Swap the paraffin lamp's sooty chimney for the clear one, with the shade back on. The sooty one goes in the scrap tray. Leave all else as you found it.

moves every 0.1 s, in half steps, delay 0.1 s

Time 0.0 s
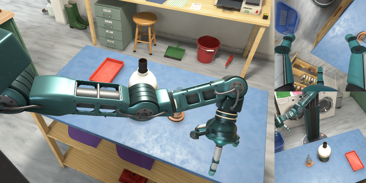C546 R566674345500600500528500596148t500416653i573542653m427542653e505623354

hold
R502496507503492500500t500506500i495497500m505497500
R506490518510478500500t500512500i490494500m510494500
R507482536516458500500i490494500m510494500
R508472557520440498500t500509500i491495500m509495500
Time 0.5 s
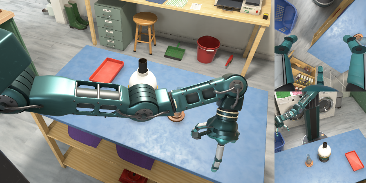C546 R567672347500600505516495599135t500424653i566538653m434538653e505624354

R504466569518430496500t500506500i491495500m509495500
R497464574514424496500t500505500i491495500m509495500
R489464578508424496500t500505500i491495500m509495500
R482464580504424495500t500507500i497498500m503498500
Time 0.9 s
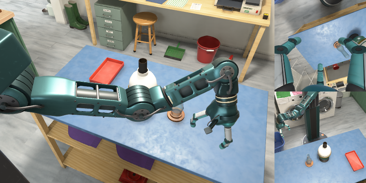C546 R567665363496599516463484591113t500433653i555532653m445532653e503629358

R475464580502424494500t500508500i497498500m503498500
R468466579499424492500t500501500i495497500m505497500
R465466580495424491500t500508501i483490499m517490499
R459466580492424491500t500501500i500500499m500500499
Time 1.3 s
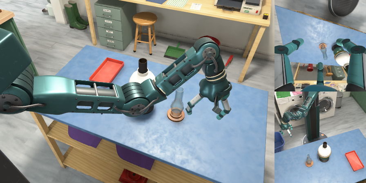C546 R561657381493599512418488556101t500439653i550529653m450529653e499634366

R460468573492432491500t500506500i496498500m504498500
R462476564492440491500t500499499i509505500m491505500
R470482548493454492500
R480486532495468493500m495503500
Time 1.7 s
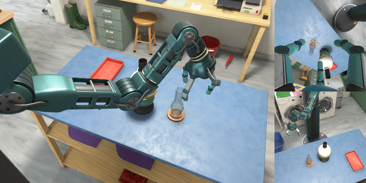C546 R553651396497600502401497510094t500443653i547527653m453527653e494637375

R488492518498482496500
R493496509500492497500
R498498503500496500500
hold
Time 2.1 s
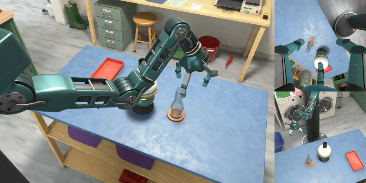C546 R551649399500600500400500497100t500442653i551529652m449529653e491639378

hold
hold
B501500505
B504500516
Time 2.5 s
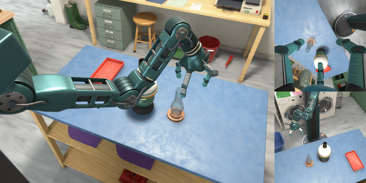C546 R551649399500600500400500497100t500442653i551529652m449529653e492639378

B508500532
R498500506 B512500547
R497502510 B515501559
B516501567
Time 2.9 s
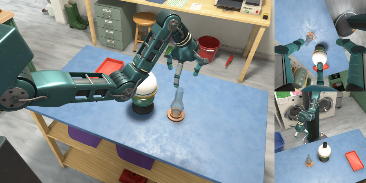C546 R543649417500600500401500486100t500442653i551529652m449529653e487639387

R496500505 B517501570
B517501568
B516501564
B514501555
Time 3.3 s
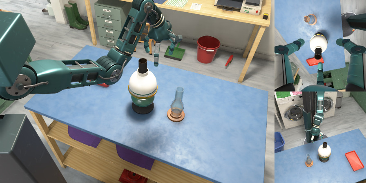C546 R522650449500600500406500466100t500442653i551529652m449529653e474639408

B511501542
B507500527
R504500495 B503500512
hold
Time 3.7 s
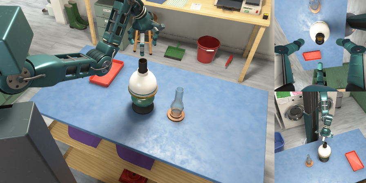C546 R507650464500600499411500455100t500442653i551529652m449529653e464639419

hold
hold
hold
hold
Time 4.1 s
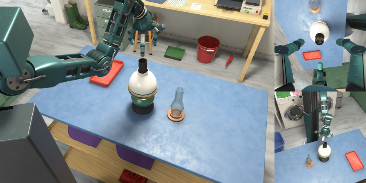C546 R508649463500600500411500455100t500442653i551529652m449529653e463639419

R498522503t500503500i498499500m502499500
R500546500t500506500i496498500m504498500
R501566498
R500582500i496497500m504498500
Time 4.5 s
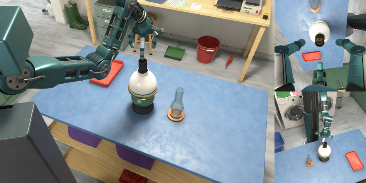C546 R508656464500600500411500455095t500445653i549528652m451528653e462642418

R499590502t500504500i496497500m504498500
R498590503t500504500i496497500m504498500
R498588503t500504500i496497500m504498500
R499584502t500505500i496497500m504498500
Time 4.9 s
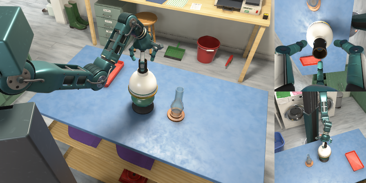C546 R508676464500600499411499455085t500450653i544526652m456526653e458651413

R500564500t500505500i496497500m504498500
R500544500t500505500i496498500m504497500
R498522499t500505500i496497500m504497500
Rt500505500i496497500m504497500
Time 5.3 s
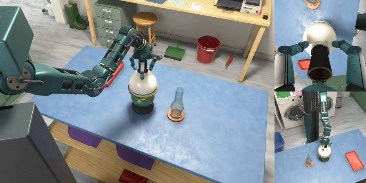C546 R508689464499600499411499455074t500456653i540523652m460523653e455657409

Rt500505500i496497500m504497500
R500500500t500505500i496497500m505497500
Rt500505500i496497500m505497500
Rt500505500i496497500m505497500
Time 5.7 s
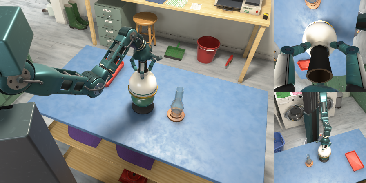C546 R508689464500600500411500455063t500462653i535520653m465520653e455657409

Rt500505500i495497500m505497500
Rt500500499i495497500m505497500
Rt500499500i496497500m501500500
Rt500502499i499499499m502499499
Rt500509498i493496497m508495497
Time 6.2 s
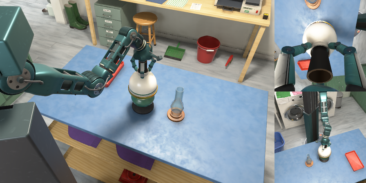C546 R508689464500600500411500455056t500463653i530517653m469518653e455657409

Rt500514496i487493495m514491495
Rt500516495i484490494m518489493
hold
Rm517490494
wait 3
R498496499
hold
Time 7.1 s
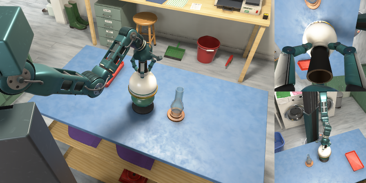C546 R508689464500600500411500455052t500465652i529517652m470517652e455657409

hold
R500472500
R500444500
R500416500i485490495m516489494
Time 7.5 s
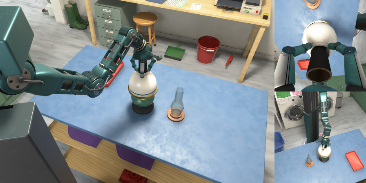C546 R508687464500600500411500455052t500465652i529517652m470517652e455657409

R500396500i485490494m516489494
R502386501i485490494m516489494
R504386501i485490494m515489494
R516388500500502500500i485490494m515489494
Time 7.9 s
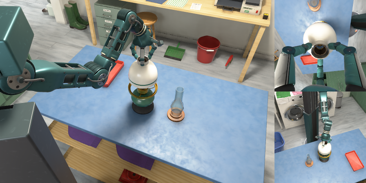C546 R508666464500600500410500455052t500465652i529517652m471517652e459648415

R528392500500504500500i485490494m515489494
R544398496499508502500i485489494m515489494
R557408492500510500500i485489494m515489494
R570424476500512500500i485489494m515489494
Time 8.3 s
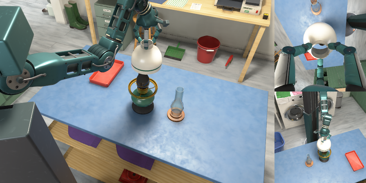C546 R514643464500600500409499458052t500465652i529517652m470517652e468631421

R574444454500516500500i485489494m515489494
R561474429501518498500t500515496i485489494m515489494
R542504408501518498500i485489494m515489494
R516532403500518500500i485489494m515489494
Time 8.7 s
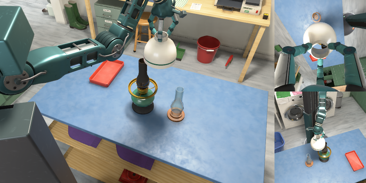C546 R529631455500600500405500469052t500465652i529517652m470517652e477619417

R493548405500516500500i485489494m515489494
R477562413498512499500i485489494m515489494
R470570422497510500500i485489494m515489494
R465578431499508502500i485489494m515488494
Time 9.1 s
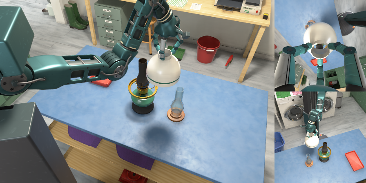C546 R529641434500600500402500480052t500465652i529517652m470517652e479635406

R464584439499508502500i485489494m515488494
R465590447499506502500i485488494m515488494
R468594457500506500500i485488494m515488494
R473598466i485488494m515488494
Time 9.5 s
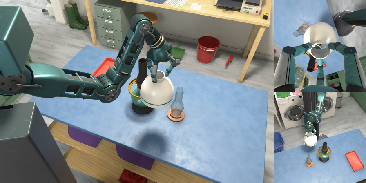C546 R522660421500600500401500486052t500465652i529517652m471517652e470654396

R480602474497502500500i485488494m515488494
R485606483497502500500i485488494m515488494
R492608491i485488494m515488494
R495608496i485488494m515488494
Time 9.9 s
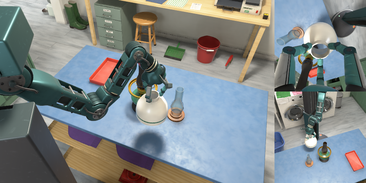C546 R518683415500600499401500489052t500465652i529517652m471517652e458668386

R498606499i485488494m514488494
R497604500i486488494m514488494
R497598500i486488494m514488494
R500576500i486488494m514488494
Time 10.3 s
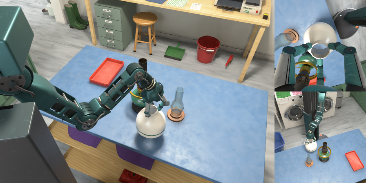C546 R517707414499600499401499489052t500465652i529517652m470517652e448675380

R500550500i486488494m514488494
R500522500i486487494m514488494
Ri486487494m514488494
R500496500i486487494m514488494
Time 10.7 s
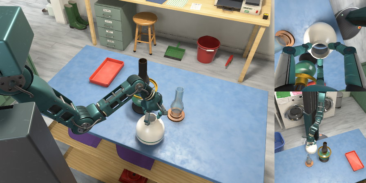C546 R517720414499600499401499489052t500465652i529517652m470517652e445676378

Ri486487494m514488494
R500500500i486487494m514488494
R500510500i486487494m514488494
R500520500i486487494m514488494
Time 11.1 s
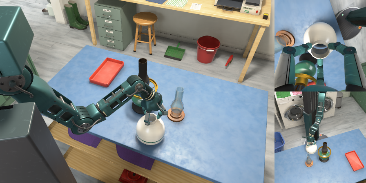C546 R517720414500600499401500489052t500465652i529517652m470517652e445676378

R498520499i486487494m514488494
R500514500i486487494m514488494
R498506499i486487494m514487494
Ri486487494m514488494
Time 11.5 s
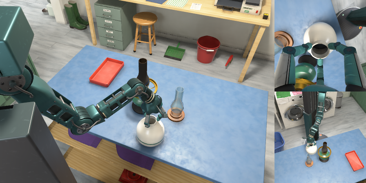C546 R517724414500600499401500489052t500465652i529517652m470517652e444677378

Ri486487494m514487494
R500498500i486487494m514487494
R500500500t500511497i489490496m510490496
R500500500500502500500t500504499i496497499m504497499
Rt500499500i501500500m499500500
R500500500500502500500t500499500m499501500
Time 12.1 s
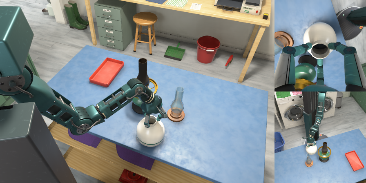C546 R517724414500600499401500489053t500464653i530517652m470517652e444677378

Rt500498500i501501500m498501500
Rt500498500i502501500m498501500
Rt500494500i505503500m495503500
Rt500494500i506504500m495503500
hold
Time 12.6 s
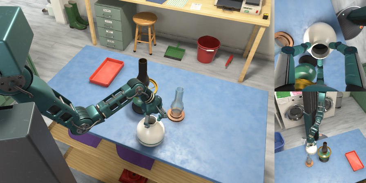C546 R517724414500600499400500490060t500461653i533519653m467519652e444677378

R499500502
R499502502
hold
hold
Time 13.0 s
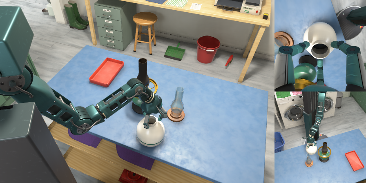C546 R517725414500600499400500490069t500457653i537522653m463521652e444677378

hold
R498476499
R500448500
R502422501
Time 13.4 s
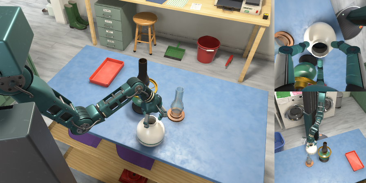C546 R517721414500600499400500490070t500457653i537522653m463521652e444677378

R500404500
R500394500
R500394503
R499394507500498500500
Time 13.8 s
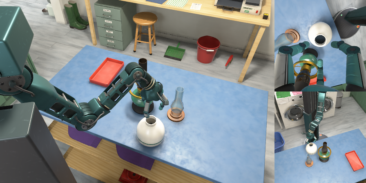C546 R517700414501600500400501490070t500457653i538522653m463521652e449674381

R498394516501496498500
R496398528502494497500
R496402540504490495500
R492412558506486492500
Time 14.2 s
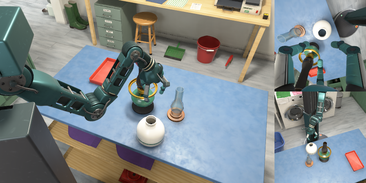C546 R516677419503600502401503486070t500457653i538522653m463521652e457668388

R490424571507484488500
R485442583508482486500
R482460593510480487500
R479476601513478487500
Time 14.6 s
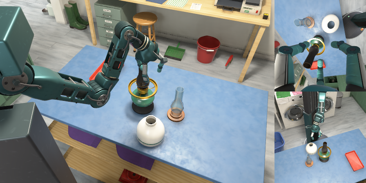C546 R514662438513599509405515472070t500457653i538522653m463521652e460659401

R477488599513478487500
R478498592512480489500
R479504581510484490500
R485506557509490492500
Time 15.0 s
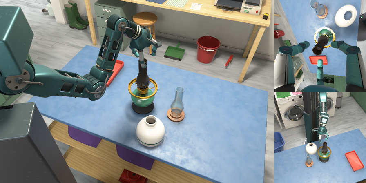C546 R510660457518597518411524461070t500457653i538522653m463521652e456658406

R490506533507494495500
R495504516504496498500
hold
R500500500
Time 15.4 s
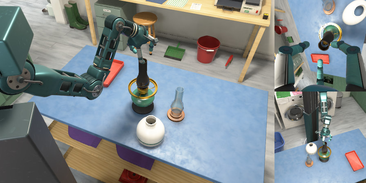C546 R508661464520595523414528458070t500457653i538522653m463521652e453659408

R500500500
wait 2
R500524500t500503500i498499500m502499500
R498550499t500505500i496497500m504498500
R498572499t500505500
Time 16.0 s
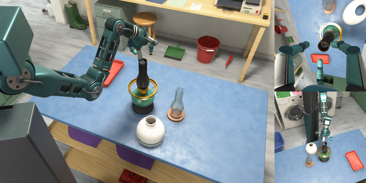C546 R508665464520595523414528458068t500458653i537521653m464521652e452660407

R498580499t500505500i496497500m504497500
R498570499t500505500i495497500m504497500
R500550500t500506500m504497500
R499524502t500506500i495497500m504498500
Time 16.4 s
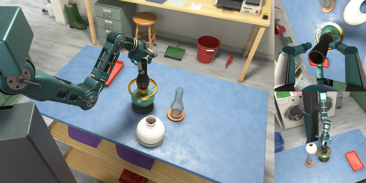C546 R508680464520595523414528458056t500464653i532518653m469518652e448667401

R500506500t500506500i496497500m504498500
R500500500t500506500i496497500m504498500
Rt500505500i496497500m504498500
Rt500506500i496497500m504498500
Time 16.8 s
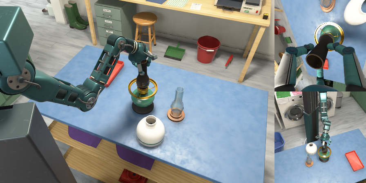C546 R508682464520595523414528458044t500471653i527515653m473516652e447668399

Rt500501500i499500500m504498500
Rm504498500
Rt500504498i495497498m503498498
Rt500510497i490494496m507496497
Rt500511496i488493495m509495496
Ri489493496
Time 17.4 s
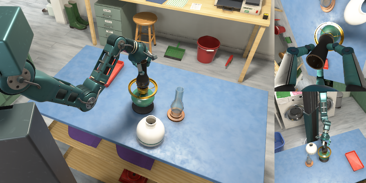C546 R508682464520595523414528458039t500473653i525515652m476514652e447668399

Rt500509497
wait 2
R500474500
R499448502
R487426513500496500500m510494496
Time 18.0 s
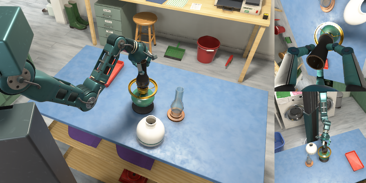C546 R508680464520595523414528458038t500474653i525514652m476514652e447667400

R472420526500492500500
R451434546499486502500t500510496i488492495m512493495
R432458563499480502500t500511496i486492495m513493495
R422482573497478500500t500512495i486491494m513492494
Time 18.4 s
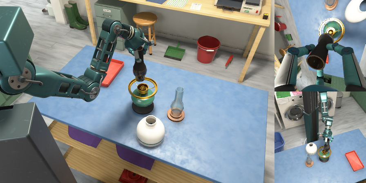C546 R502665470518595524416528453038t500474653i525514652m476514652e449661408

R420498575499478502500
R422510573499480502500
R423518572499480502500i486491494
R423526572499480502500
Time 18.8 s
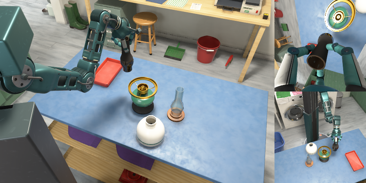C546 R484664486514596525425527440037t500475652i525514652m476514652e442657416

R424530570500480500500
R424538567500480500500
R426544564500482503500
R429552561500484503500
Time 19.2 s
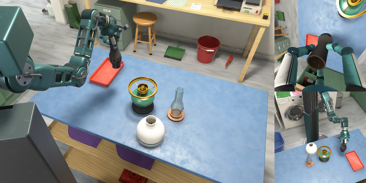C546 R465672504509596525436525427037t500475652i524514652m476514652e433655422

R431556558500484500500
R436566552500486500500
R443576547502488501500
R456586536502490501500
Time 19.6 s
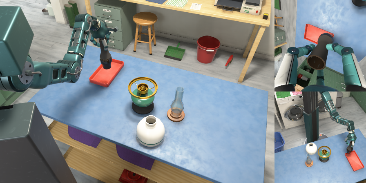C546 R452683515506597525444524421037t500475652i524514652m476514652e428653425

R469588524
R486572512503498500500
R495550503
R501524498
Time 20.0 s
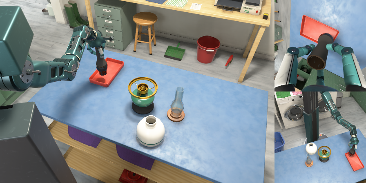C546 R445701521504597525448524418037t500475652i525514652m476514652e425652426

R501506498500500500500
hold
hold
R501516498
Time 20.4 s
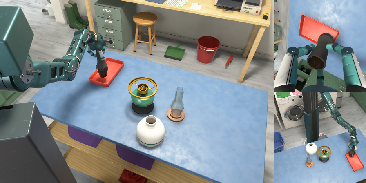C546 R445705521504597526448524418037t500475652i525514652m476514652e425652426

R501532498
R501542498
R500542500
R500536500
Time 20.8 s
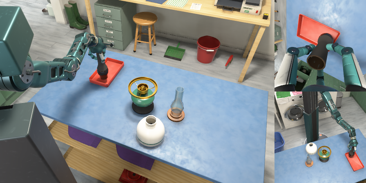C546 R445711521504597526448524418037t500475652i524514652m476514652e425652426

R498522499
R498510499
hold
hold
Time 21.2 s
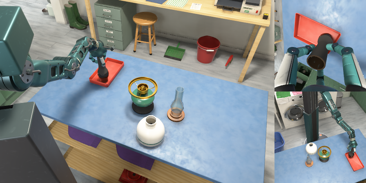C546 R445716521504597526448524418037t500475652i524514652m476514652e425651427

R500500500t500508497i489493495m510495496
R502500501500502500500t500503499i496498499m504498499
Rt500499500i501500500m499500500
Rt500499500i501501500m499501500
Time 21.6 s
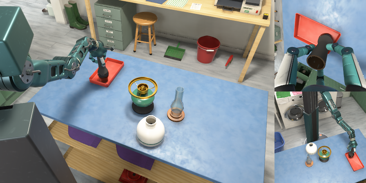C546 R445716521504597526447524419038t500474652i525514652m476514652e425650427

Rt500498500i502501500m498501500
Rt500498500i502501500m498501500
R500498500t500493500i505503500m495503500
R500478500t500488500i509505500m491505500
R500452500t500487500i510506500m489506500
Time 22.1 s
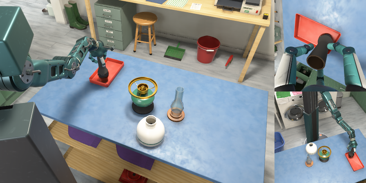C546 R445716520504597526447524419048t500468653i529517653m472516652e425650427

R500424500
R502406497500502500500t500495500
R516400490500504500500
R534408476498506499500
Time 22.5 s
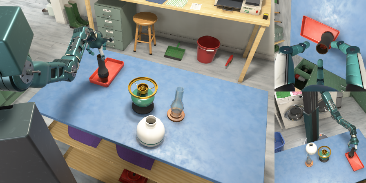C546 R445698520505596526446525419069t500457653i537522653m463522652e425653426

R555428462500510500500
R574450452500516500500
R583466443500518500500
R587476441500518500500
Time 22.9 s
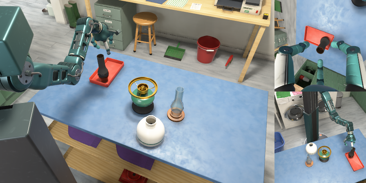C546 R459684511508596526439525425070t500457653i538522653m462522652e429655423

R587486439498518499500
R586492440500518500500
R586498440500520500500
R588500440500520500500
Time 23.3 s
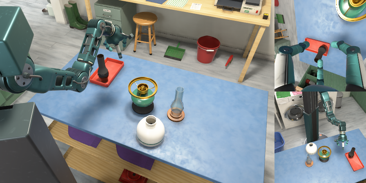C546 R478681498511596526429526434070t500457653i538522653m462522652e437659417

R587504439498520499500
R587506439500520497500
R587508441501522498500
R587512441501522498500
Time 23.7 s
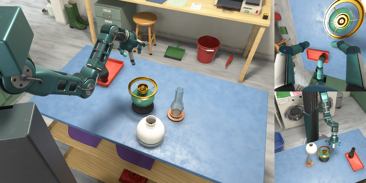C546 R497682484515596524420526446070t500457653i538522653m462522652e444661411

R587514441500520500500
R587514441500520500500
R587514444500520497500
R587518444500520497500
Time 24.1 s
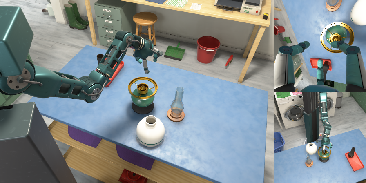C546 R517685471519596522412526459070t500457653i538522653m462522652e452661406

R587518444501518498500
R587518441501518498500
R586518443501518498500
R586520443500518497500
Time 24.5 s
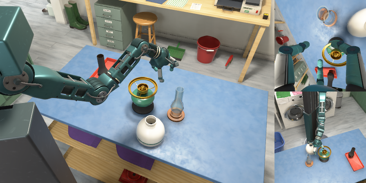C546 R536689459522596519408527472070t500457653i538522653m462522652e459660401

R579518448500518497500
R569514455501516498500
R547510466501510498500
R527506478
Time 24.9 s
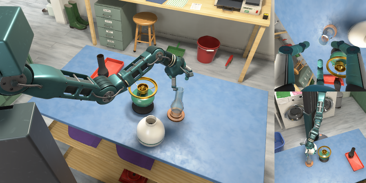C546 R553692448525595517405528484070t500457653i538522653m462522652e468655398

R512502492500502497500
R505500497
hold
hold
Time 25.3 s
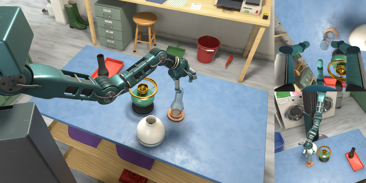C546 R555693446526595516405529485070t500457653i538522653m462522652e470654397

hold
R498524499t500505500i495497500m504498500
R498550499
R497572500t500506500m504498500
R497580500t500506500i495497500m504498500
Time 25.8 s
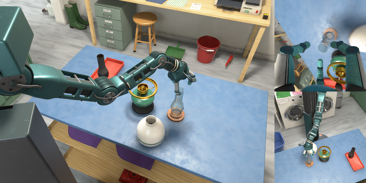C546 R555699446526595516405529485064t500460653i535520653m464521652e469655397

R496570499500500500500t500506500i495497500m504498500
R497548498t500506500i495497500m504498500
R498524499t500506500i495497500m504498500
Rt500506500i495497500m504498500
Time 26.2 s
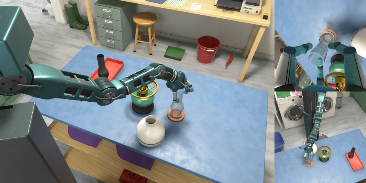C546 R555713446526595516405528485052t500467653i529517653m469518652e469655397

Rt500506500i495497500m504498500
Rt500506500i495497500m504498500
Rt500506499i495497499m504498500
Rt500500499i499500499m504498500
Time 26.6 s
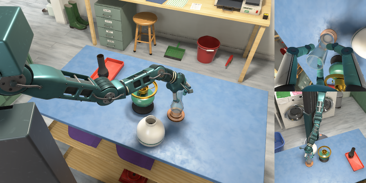C546 R555714446526595516405529485040t500474653i524514653m473515652e469655397

Rt500503499i496498499m502499500
Rt500508497i491495496m507496497
Rt500511496i488493495m509495496
Rt500510497
R500496500t500509497
R500476500m509495497
R499450502t500508497
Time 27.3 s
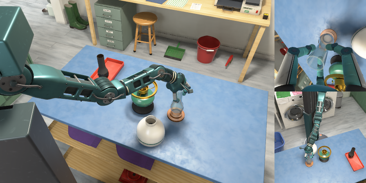C546 R555714446526595516405528485037t500476652i523514652m475515652e469655397

R495422503
R488404506t500509497i488493496m510494497
R480396509499496502500i487492495m512494496
R470398515499494502500t500511496i485491494m513493495
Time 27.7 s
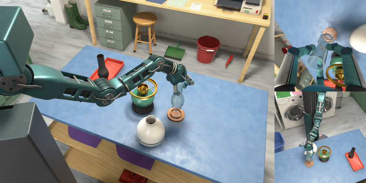C546 R553699446527595516405529485037t500476652i523513652m475515652e468656396

R458402521499492502500i485491493m514492494
R447408525499490502500
R436418529499488502500
R424428532498488503500
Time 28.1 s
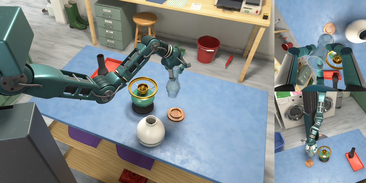C546 R545677450525595517406528480037t500476652i523513653m475515652e466655400

R416440533498486503500
R410454536498484503500
R405476537498482503500
R404496534498482503500
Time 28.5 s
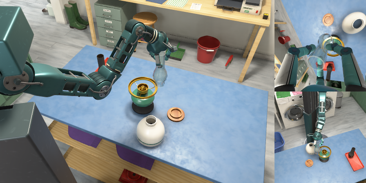C546 R527664457522596519409527469037t500476652i523513653m475515652e461655405

R419524528498484503500
R441544520498488503500
R467544510
R490530503500498503500
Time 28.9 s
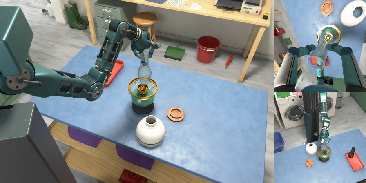C546 R509669463518596519412525458037t500476652i523513653m475515652e452661406

R500518500
R503508500
R500502500
hold
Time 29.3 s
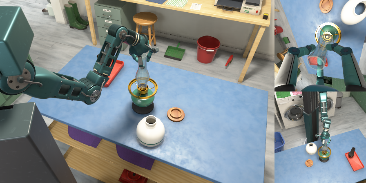C546 R508673464517597519413524458037t500476652i523513653m475515652e451663404

hold
hold
R500500500
R502504501
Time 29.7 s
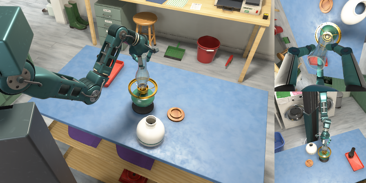C546 R508673464517597519413524458037t500476652i523513653m475515652e451663404

R502506501
R502508501
R500510500
R500510500
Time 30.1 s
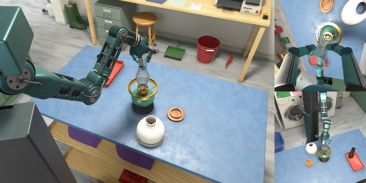C546 R509675464517597519413524458037t500476652i523513653m475515652e451663404

R500508500
R500508500
R498510499
R498510499
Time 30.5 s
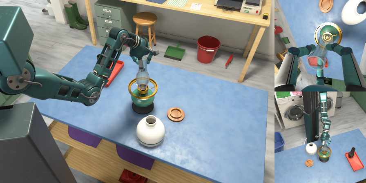C546 R509677464517597519413524458037t500476652i523513653m475515652e450664403

R500508500
R500508500
R500508500
R498510499
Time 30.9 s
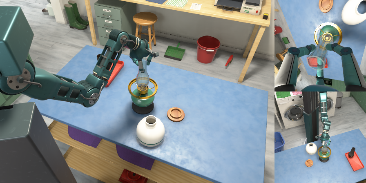C546 R509680464517597519413524458037t500476652i523513653m475515652e449664402

R498510499
R500508500
R500508500
hold
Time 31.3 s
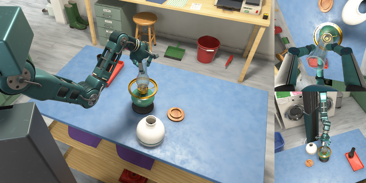C546 R509682464517597519413524458037t500476652i523513653m475515652e449665402

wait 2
R500500500t500506498i492496497m507496497
R500500500501502498500t500499500i499500500m501500500
Ri501500500m499500500
Rt500498500i501501500m499501500
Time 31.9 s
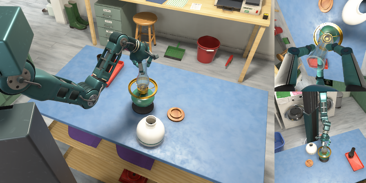C546 R509682464518596520412525459039t500474653i524514653m474515652e448666401

Rt500498500i502501500m498501500
Rt500497500i502501500m498501500
R500496500t500491500i507504500m493504500
R500476500t500486500i511506500m489507500
R500448500t500482500i514508500m485509500
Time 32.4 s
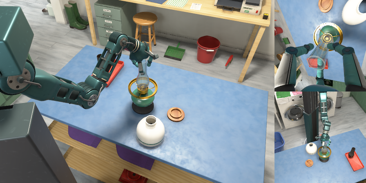C546 R509681464518596520412524459050t500468653i529517653m470518652e448666401

R500420497t500484499i514508499m486508500
R501402493499502502500m492505500
R507400475495506503500t500495500m497502500
R513410452493508505500i502501500
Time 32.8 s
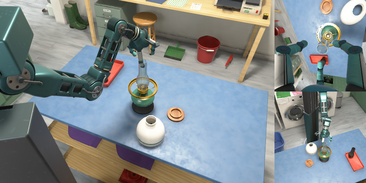C546 R509663463518597519412524460084t500450652i543525652m455526653e453660407

R518442425491512508500m501500500
R522476405490518510500
R521512399490520513500
R519540402490518513500
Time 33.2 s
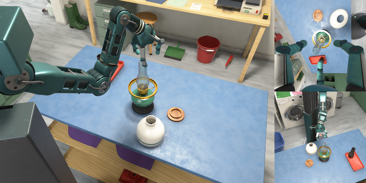C546 R513653445514598512407517468086t500449653i544526652m456526653e461653408

R515562413491516511500
R511576425491514511500
R508586435493514509500
R508592445494512508500
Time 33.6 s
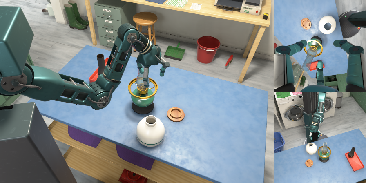C546 R516668427506600504402506479085t500449653i544526653m456526653e462661396

R506598454495510506500
R503602461496508505500
R501606470498506503500
R502606478498504503500
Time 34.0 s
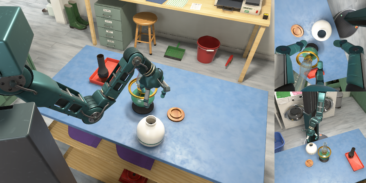C546 R517689417501600501401501486085t500449653i544526653m456526653e455670386

R501600486497504500500
R501588493
R500566497
R500540500
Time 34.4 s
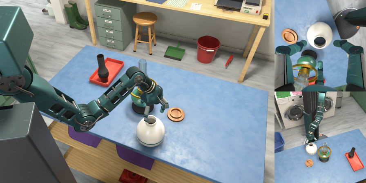C546 R517710414500600499401500488085t500449653i544526653m456526653e447675380

R500518500
R499508502
hold
R500500500
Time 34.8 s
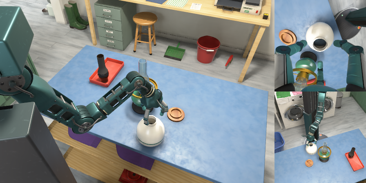C546 R517714414500600500401500488085t500449653i544526653m456526653e446676379

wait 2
R500514500t500503500i498499500m502499500
R500530500t500505500i496498500m504498500
R500542500m504498500
R500546500t500505500i496497500m504497500
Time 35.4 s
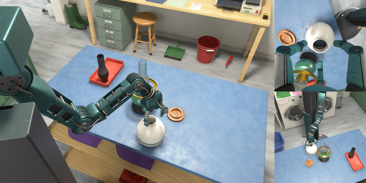C546 R517718414500600499401500488082t500451653i543525653m457525653e445676378

R500540500t500505500i496497500m504497500
R500528500t500505500i496497500m504497500
R500514500t500506500i496497500m504497500
Rt500506500i496497500m505497500
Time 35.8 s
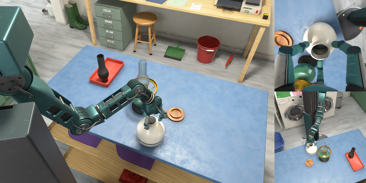C546 R517726414500600499401500488071t500457653i538522653m462522653e444677378

Rt500506500i496497500m505497500
Rt500506500i495497500m505497500
Rt500506500i495497500m505497500
Rt500501500i495497500m505497500
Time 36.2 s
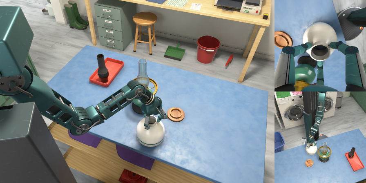C546 R517726414500600500401500488059t500464653i533519653m467519653e444677378

Ri495497500m501500500
Rt500506498i495497498m505497498
Rt500514495i488493495m513492495
Rt500520493i481489491m521488491
Rt500520493i480488491m521487491
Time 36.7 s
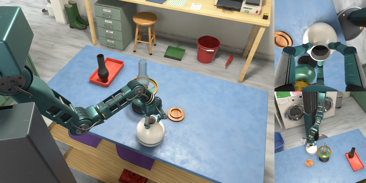C546 R517727414500600500401500488053t500466652i530517652m470517652e444677378

Rt500519494i480488492
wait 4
R502496501
hold
hold
hold
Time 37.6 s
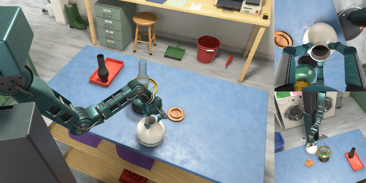C546 R517726414500600500401500488052t500466652i530517652m470517652e444677378

R500472500
R500444500
R500416500
R498396499
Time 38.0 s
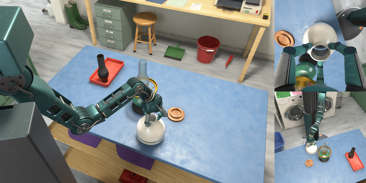C546 R517721414500600500401500488052t500466652i530517652m470517652e445676378

R500386500
R500388500500500503500
R502388504
R505386507m520487492
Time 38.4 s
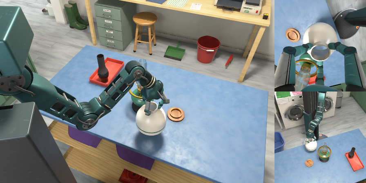C546 R517698414500600500401500488052t500466652i530517652m470517652e451673382

R508388512499498502500m520487492
R515390517m520487492
R519390525500496500500m520487492
R524392531500496500500m520487492
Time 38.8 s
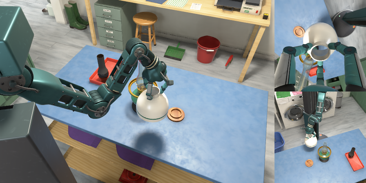C546 R519674417500600500401500487052t500466652i530517652m470517652e463663390

R527400540500496500500i481488492m520487492
R530406549500494500500i481488492m520487492
R531410560500492500500i481488492m520487492
R532416569500492500500i481488492m520487492
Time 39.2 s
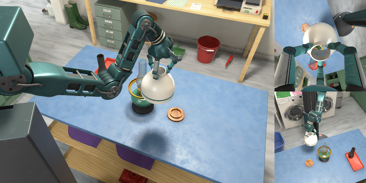C546 R525652425500600500401500484052t500466652i530517652m470517652e475647400

R526426577500490500500i481488492m520486492
R519434586501488498500i481488492m520486492
R502446594501486498500i481488492m520486492
R484460597501482498500i481488492m520486492
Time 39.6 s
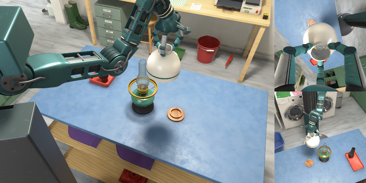C546 R531636442499600499403499476052t500466652i530517652m470517652e480627411

R455478589501480498500i481488492m520486492
R430492575503480500500i481488492m520486491
R416508548503482500500i481488492m520486491
R416514523501486498500i481487492m520486491
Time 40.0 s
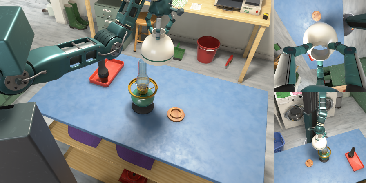C546 R523631462499600499407499463052t500466652i530517652m470517652e474618421

R435514505500490500500i481487492m520486491
R461508497500494500500i481487492m520486491
R482504496i481487492m520486491
R494502498i481487492m520486491
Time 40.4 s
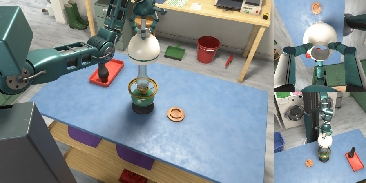C546 R509634465500600500411500455052t500466652i530517652m470517652e467627424

Ri481487492m520486491
Ri481487492m520486491
Ri481487492m520486491
Ri481487492m519486491
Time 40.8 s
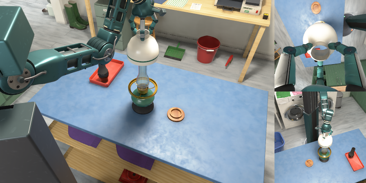C546 R508634464500600500411500455052t500466652i530517652m470517652e466627424

R498496499i481487492m519486491
Ri481487492m519486491
R498510499i481487492m519486491
R498532499i481487492m519486491
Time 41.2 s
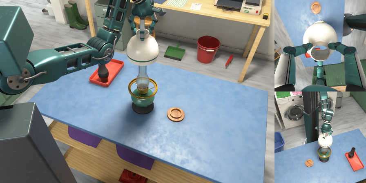C546 R508634464500600500411500455052t500466652i530517652m470517652e466627424

R498556499i481487492m519485491
R498576499i481487492m519485491
R498588499i481487492m519485491
R498592499i481487492m519485491
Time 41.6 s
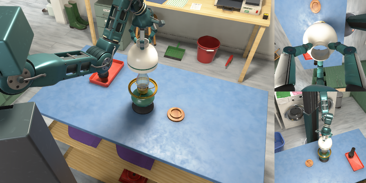C546 R508649464500600499411500455052t500466652i530517652m470517652e464636421

R498592499i481487492m519485491
R498590499i481487492m519485491
R498588499i481487492m519485491
R498584499i481487492m519485491
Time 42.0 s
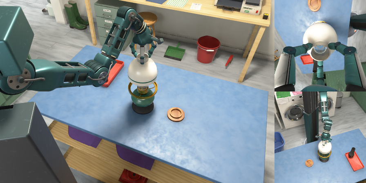C546 R508669464500600499411500455052t500466652i530517652m470517652e459648415

R500568497i481487492m519485491
R500544497i481487492m519485491
R498522499i481487492m519485491
R498508499i481487492m519485491
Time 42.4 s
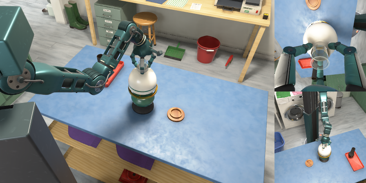C546 R508683464500600499411500455052t500466652i530517652m470517652e456655410

R498502499i481487492m519485491
Ri481487492m519485491
Ri481487492m519485491
Ri481487492m519485491
Ri481487492m519485491
Ri481487492m519485491
Ri481486492m519485491
R498498499i481486492m519485491
Ri481486492m519484491
Ri481486492m519484491
Ri481486492m519484491
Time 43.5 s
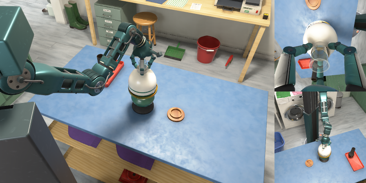C546 R508684464500600500411500455052t500466652i530517652m470517652e455656410

Ri482486492m519484491
Ri482486492m519484491
R500500500i482486492m518484491
R502504501i482486492m518484491
R503506502i482486492m518484491
R502506501i482486492m518484491
R500506500i482486492m518484491
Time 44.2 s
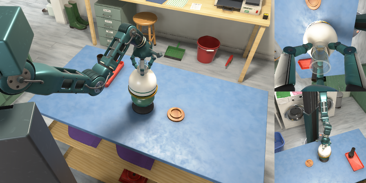C546 R508685464500600499411500455052t500466652i530517652m470517652e455656410

R498506499i482486492m518484491
R500506500i482486492m518484491
R500506500i482486492m518484491
R498506499i482486492m518484491
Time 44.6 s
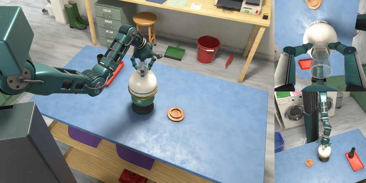C546 R508687465500600499411500455052t500466652i530517652m470517652e455656410

R498506499i482486492m518484491
Ri482486492m518484491
Ri482486492m518484491
Ri482486492m518484491
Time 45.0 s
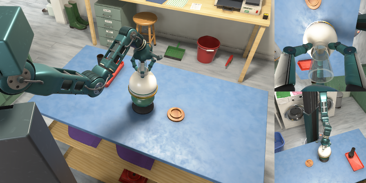C546 R508689464500600500411500455052t500466652i530517652m470517652e455657409

Ri482486492m518484491
R500500500t500514496i486489495m514488494
Rt500505499i495496499m505496499
R500498500500502500500t500499500i501500500m499500500
Rt500499500
R500500500t500498500i501501500m499501500
Rt500498500i502501500m498501500
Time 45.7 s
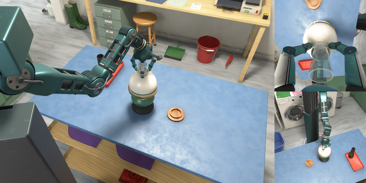C546 R508688465500600500410500456056t500464653i532518652m468518653e455657409

Rt500494500i505503500m495503500
R498496499t500489500i510506500m490506500
R498478499t500485500i513508500m487508500
R500456500t500483500i516509500m485509500
R502430501t500482500i516509500m484509500
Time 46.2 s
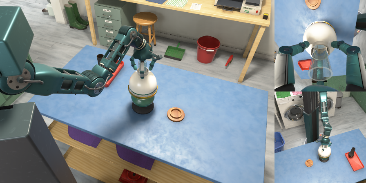C546 R508687464500600500410500456076t500454653i540523653m460523653e455656409

R501414498t500482500i517510500m484509500
R508410486500504500500t500483500i516510500m484509500
R518418471499508502500t500481499i516509499m484509499
R530430450499512502500t500485499i513508499m486508499
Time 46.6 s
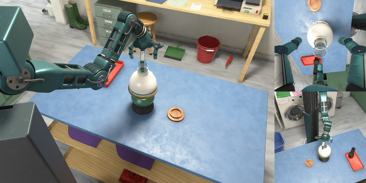C546 R509669463501600500410501457120t500431653i560534653m441534653e459650414

R539442434500514500500
R545452424500516500500
R548456420499518502500t500498500
R547462418499520502500t500499500
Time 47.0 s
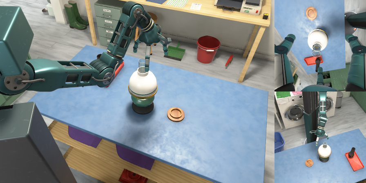C546 R517656450500600500406500466148t500416652i573542652m427542652e467645411

R546468419500520500500
R543474427498518499500
R537480437497514500500
R524486457500510500500
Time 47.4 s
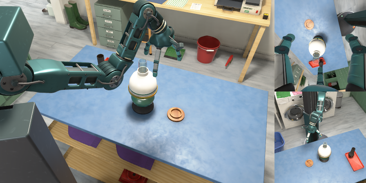C546 R527649433500600500402500480148t500415652i573542652m427542652e476642404

R514492476500506500500
R506498489
R501500496498502499500
hold
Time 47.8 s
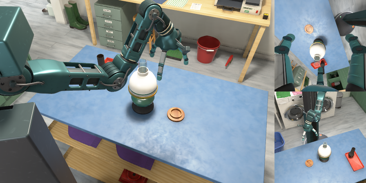C546 R531647426500600500401500486148t500415652i573542652m427542652e479641401

R500500500
hold
hold
hold
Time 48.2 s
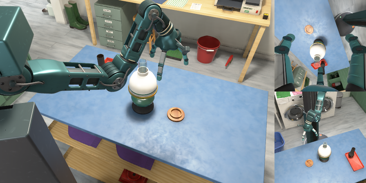C546 R531647426500600500401500486148t500415652i573542652m427542652e479641401

hold
hold
hold
hold
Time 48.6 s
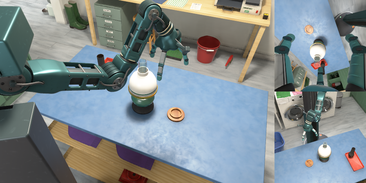C546 R531647426500600500401500486148t500415652i573542652m427542652e479641401

hold
hold
hold
hold
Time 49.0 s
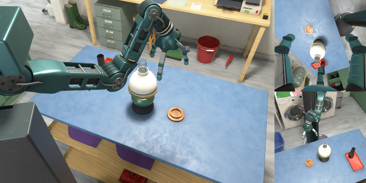C546 R531647426500600500401500486148t500415652i573542652m427542652e479641401

done
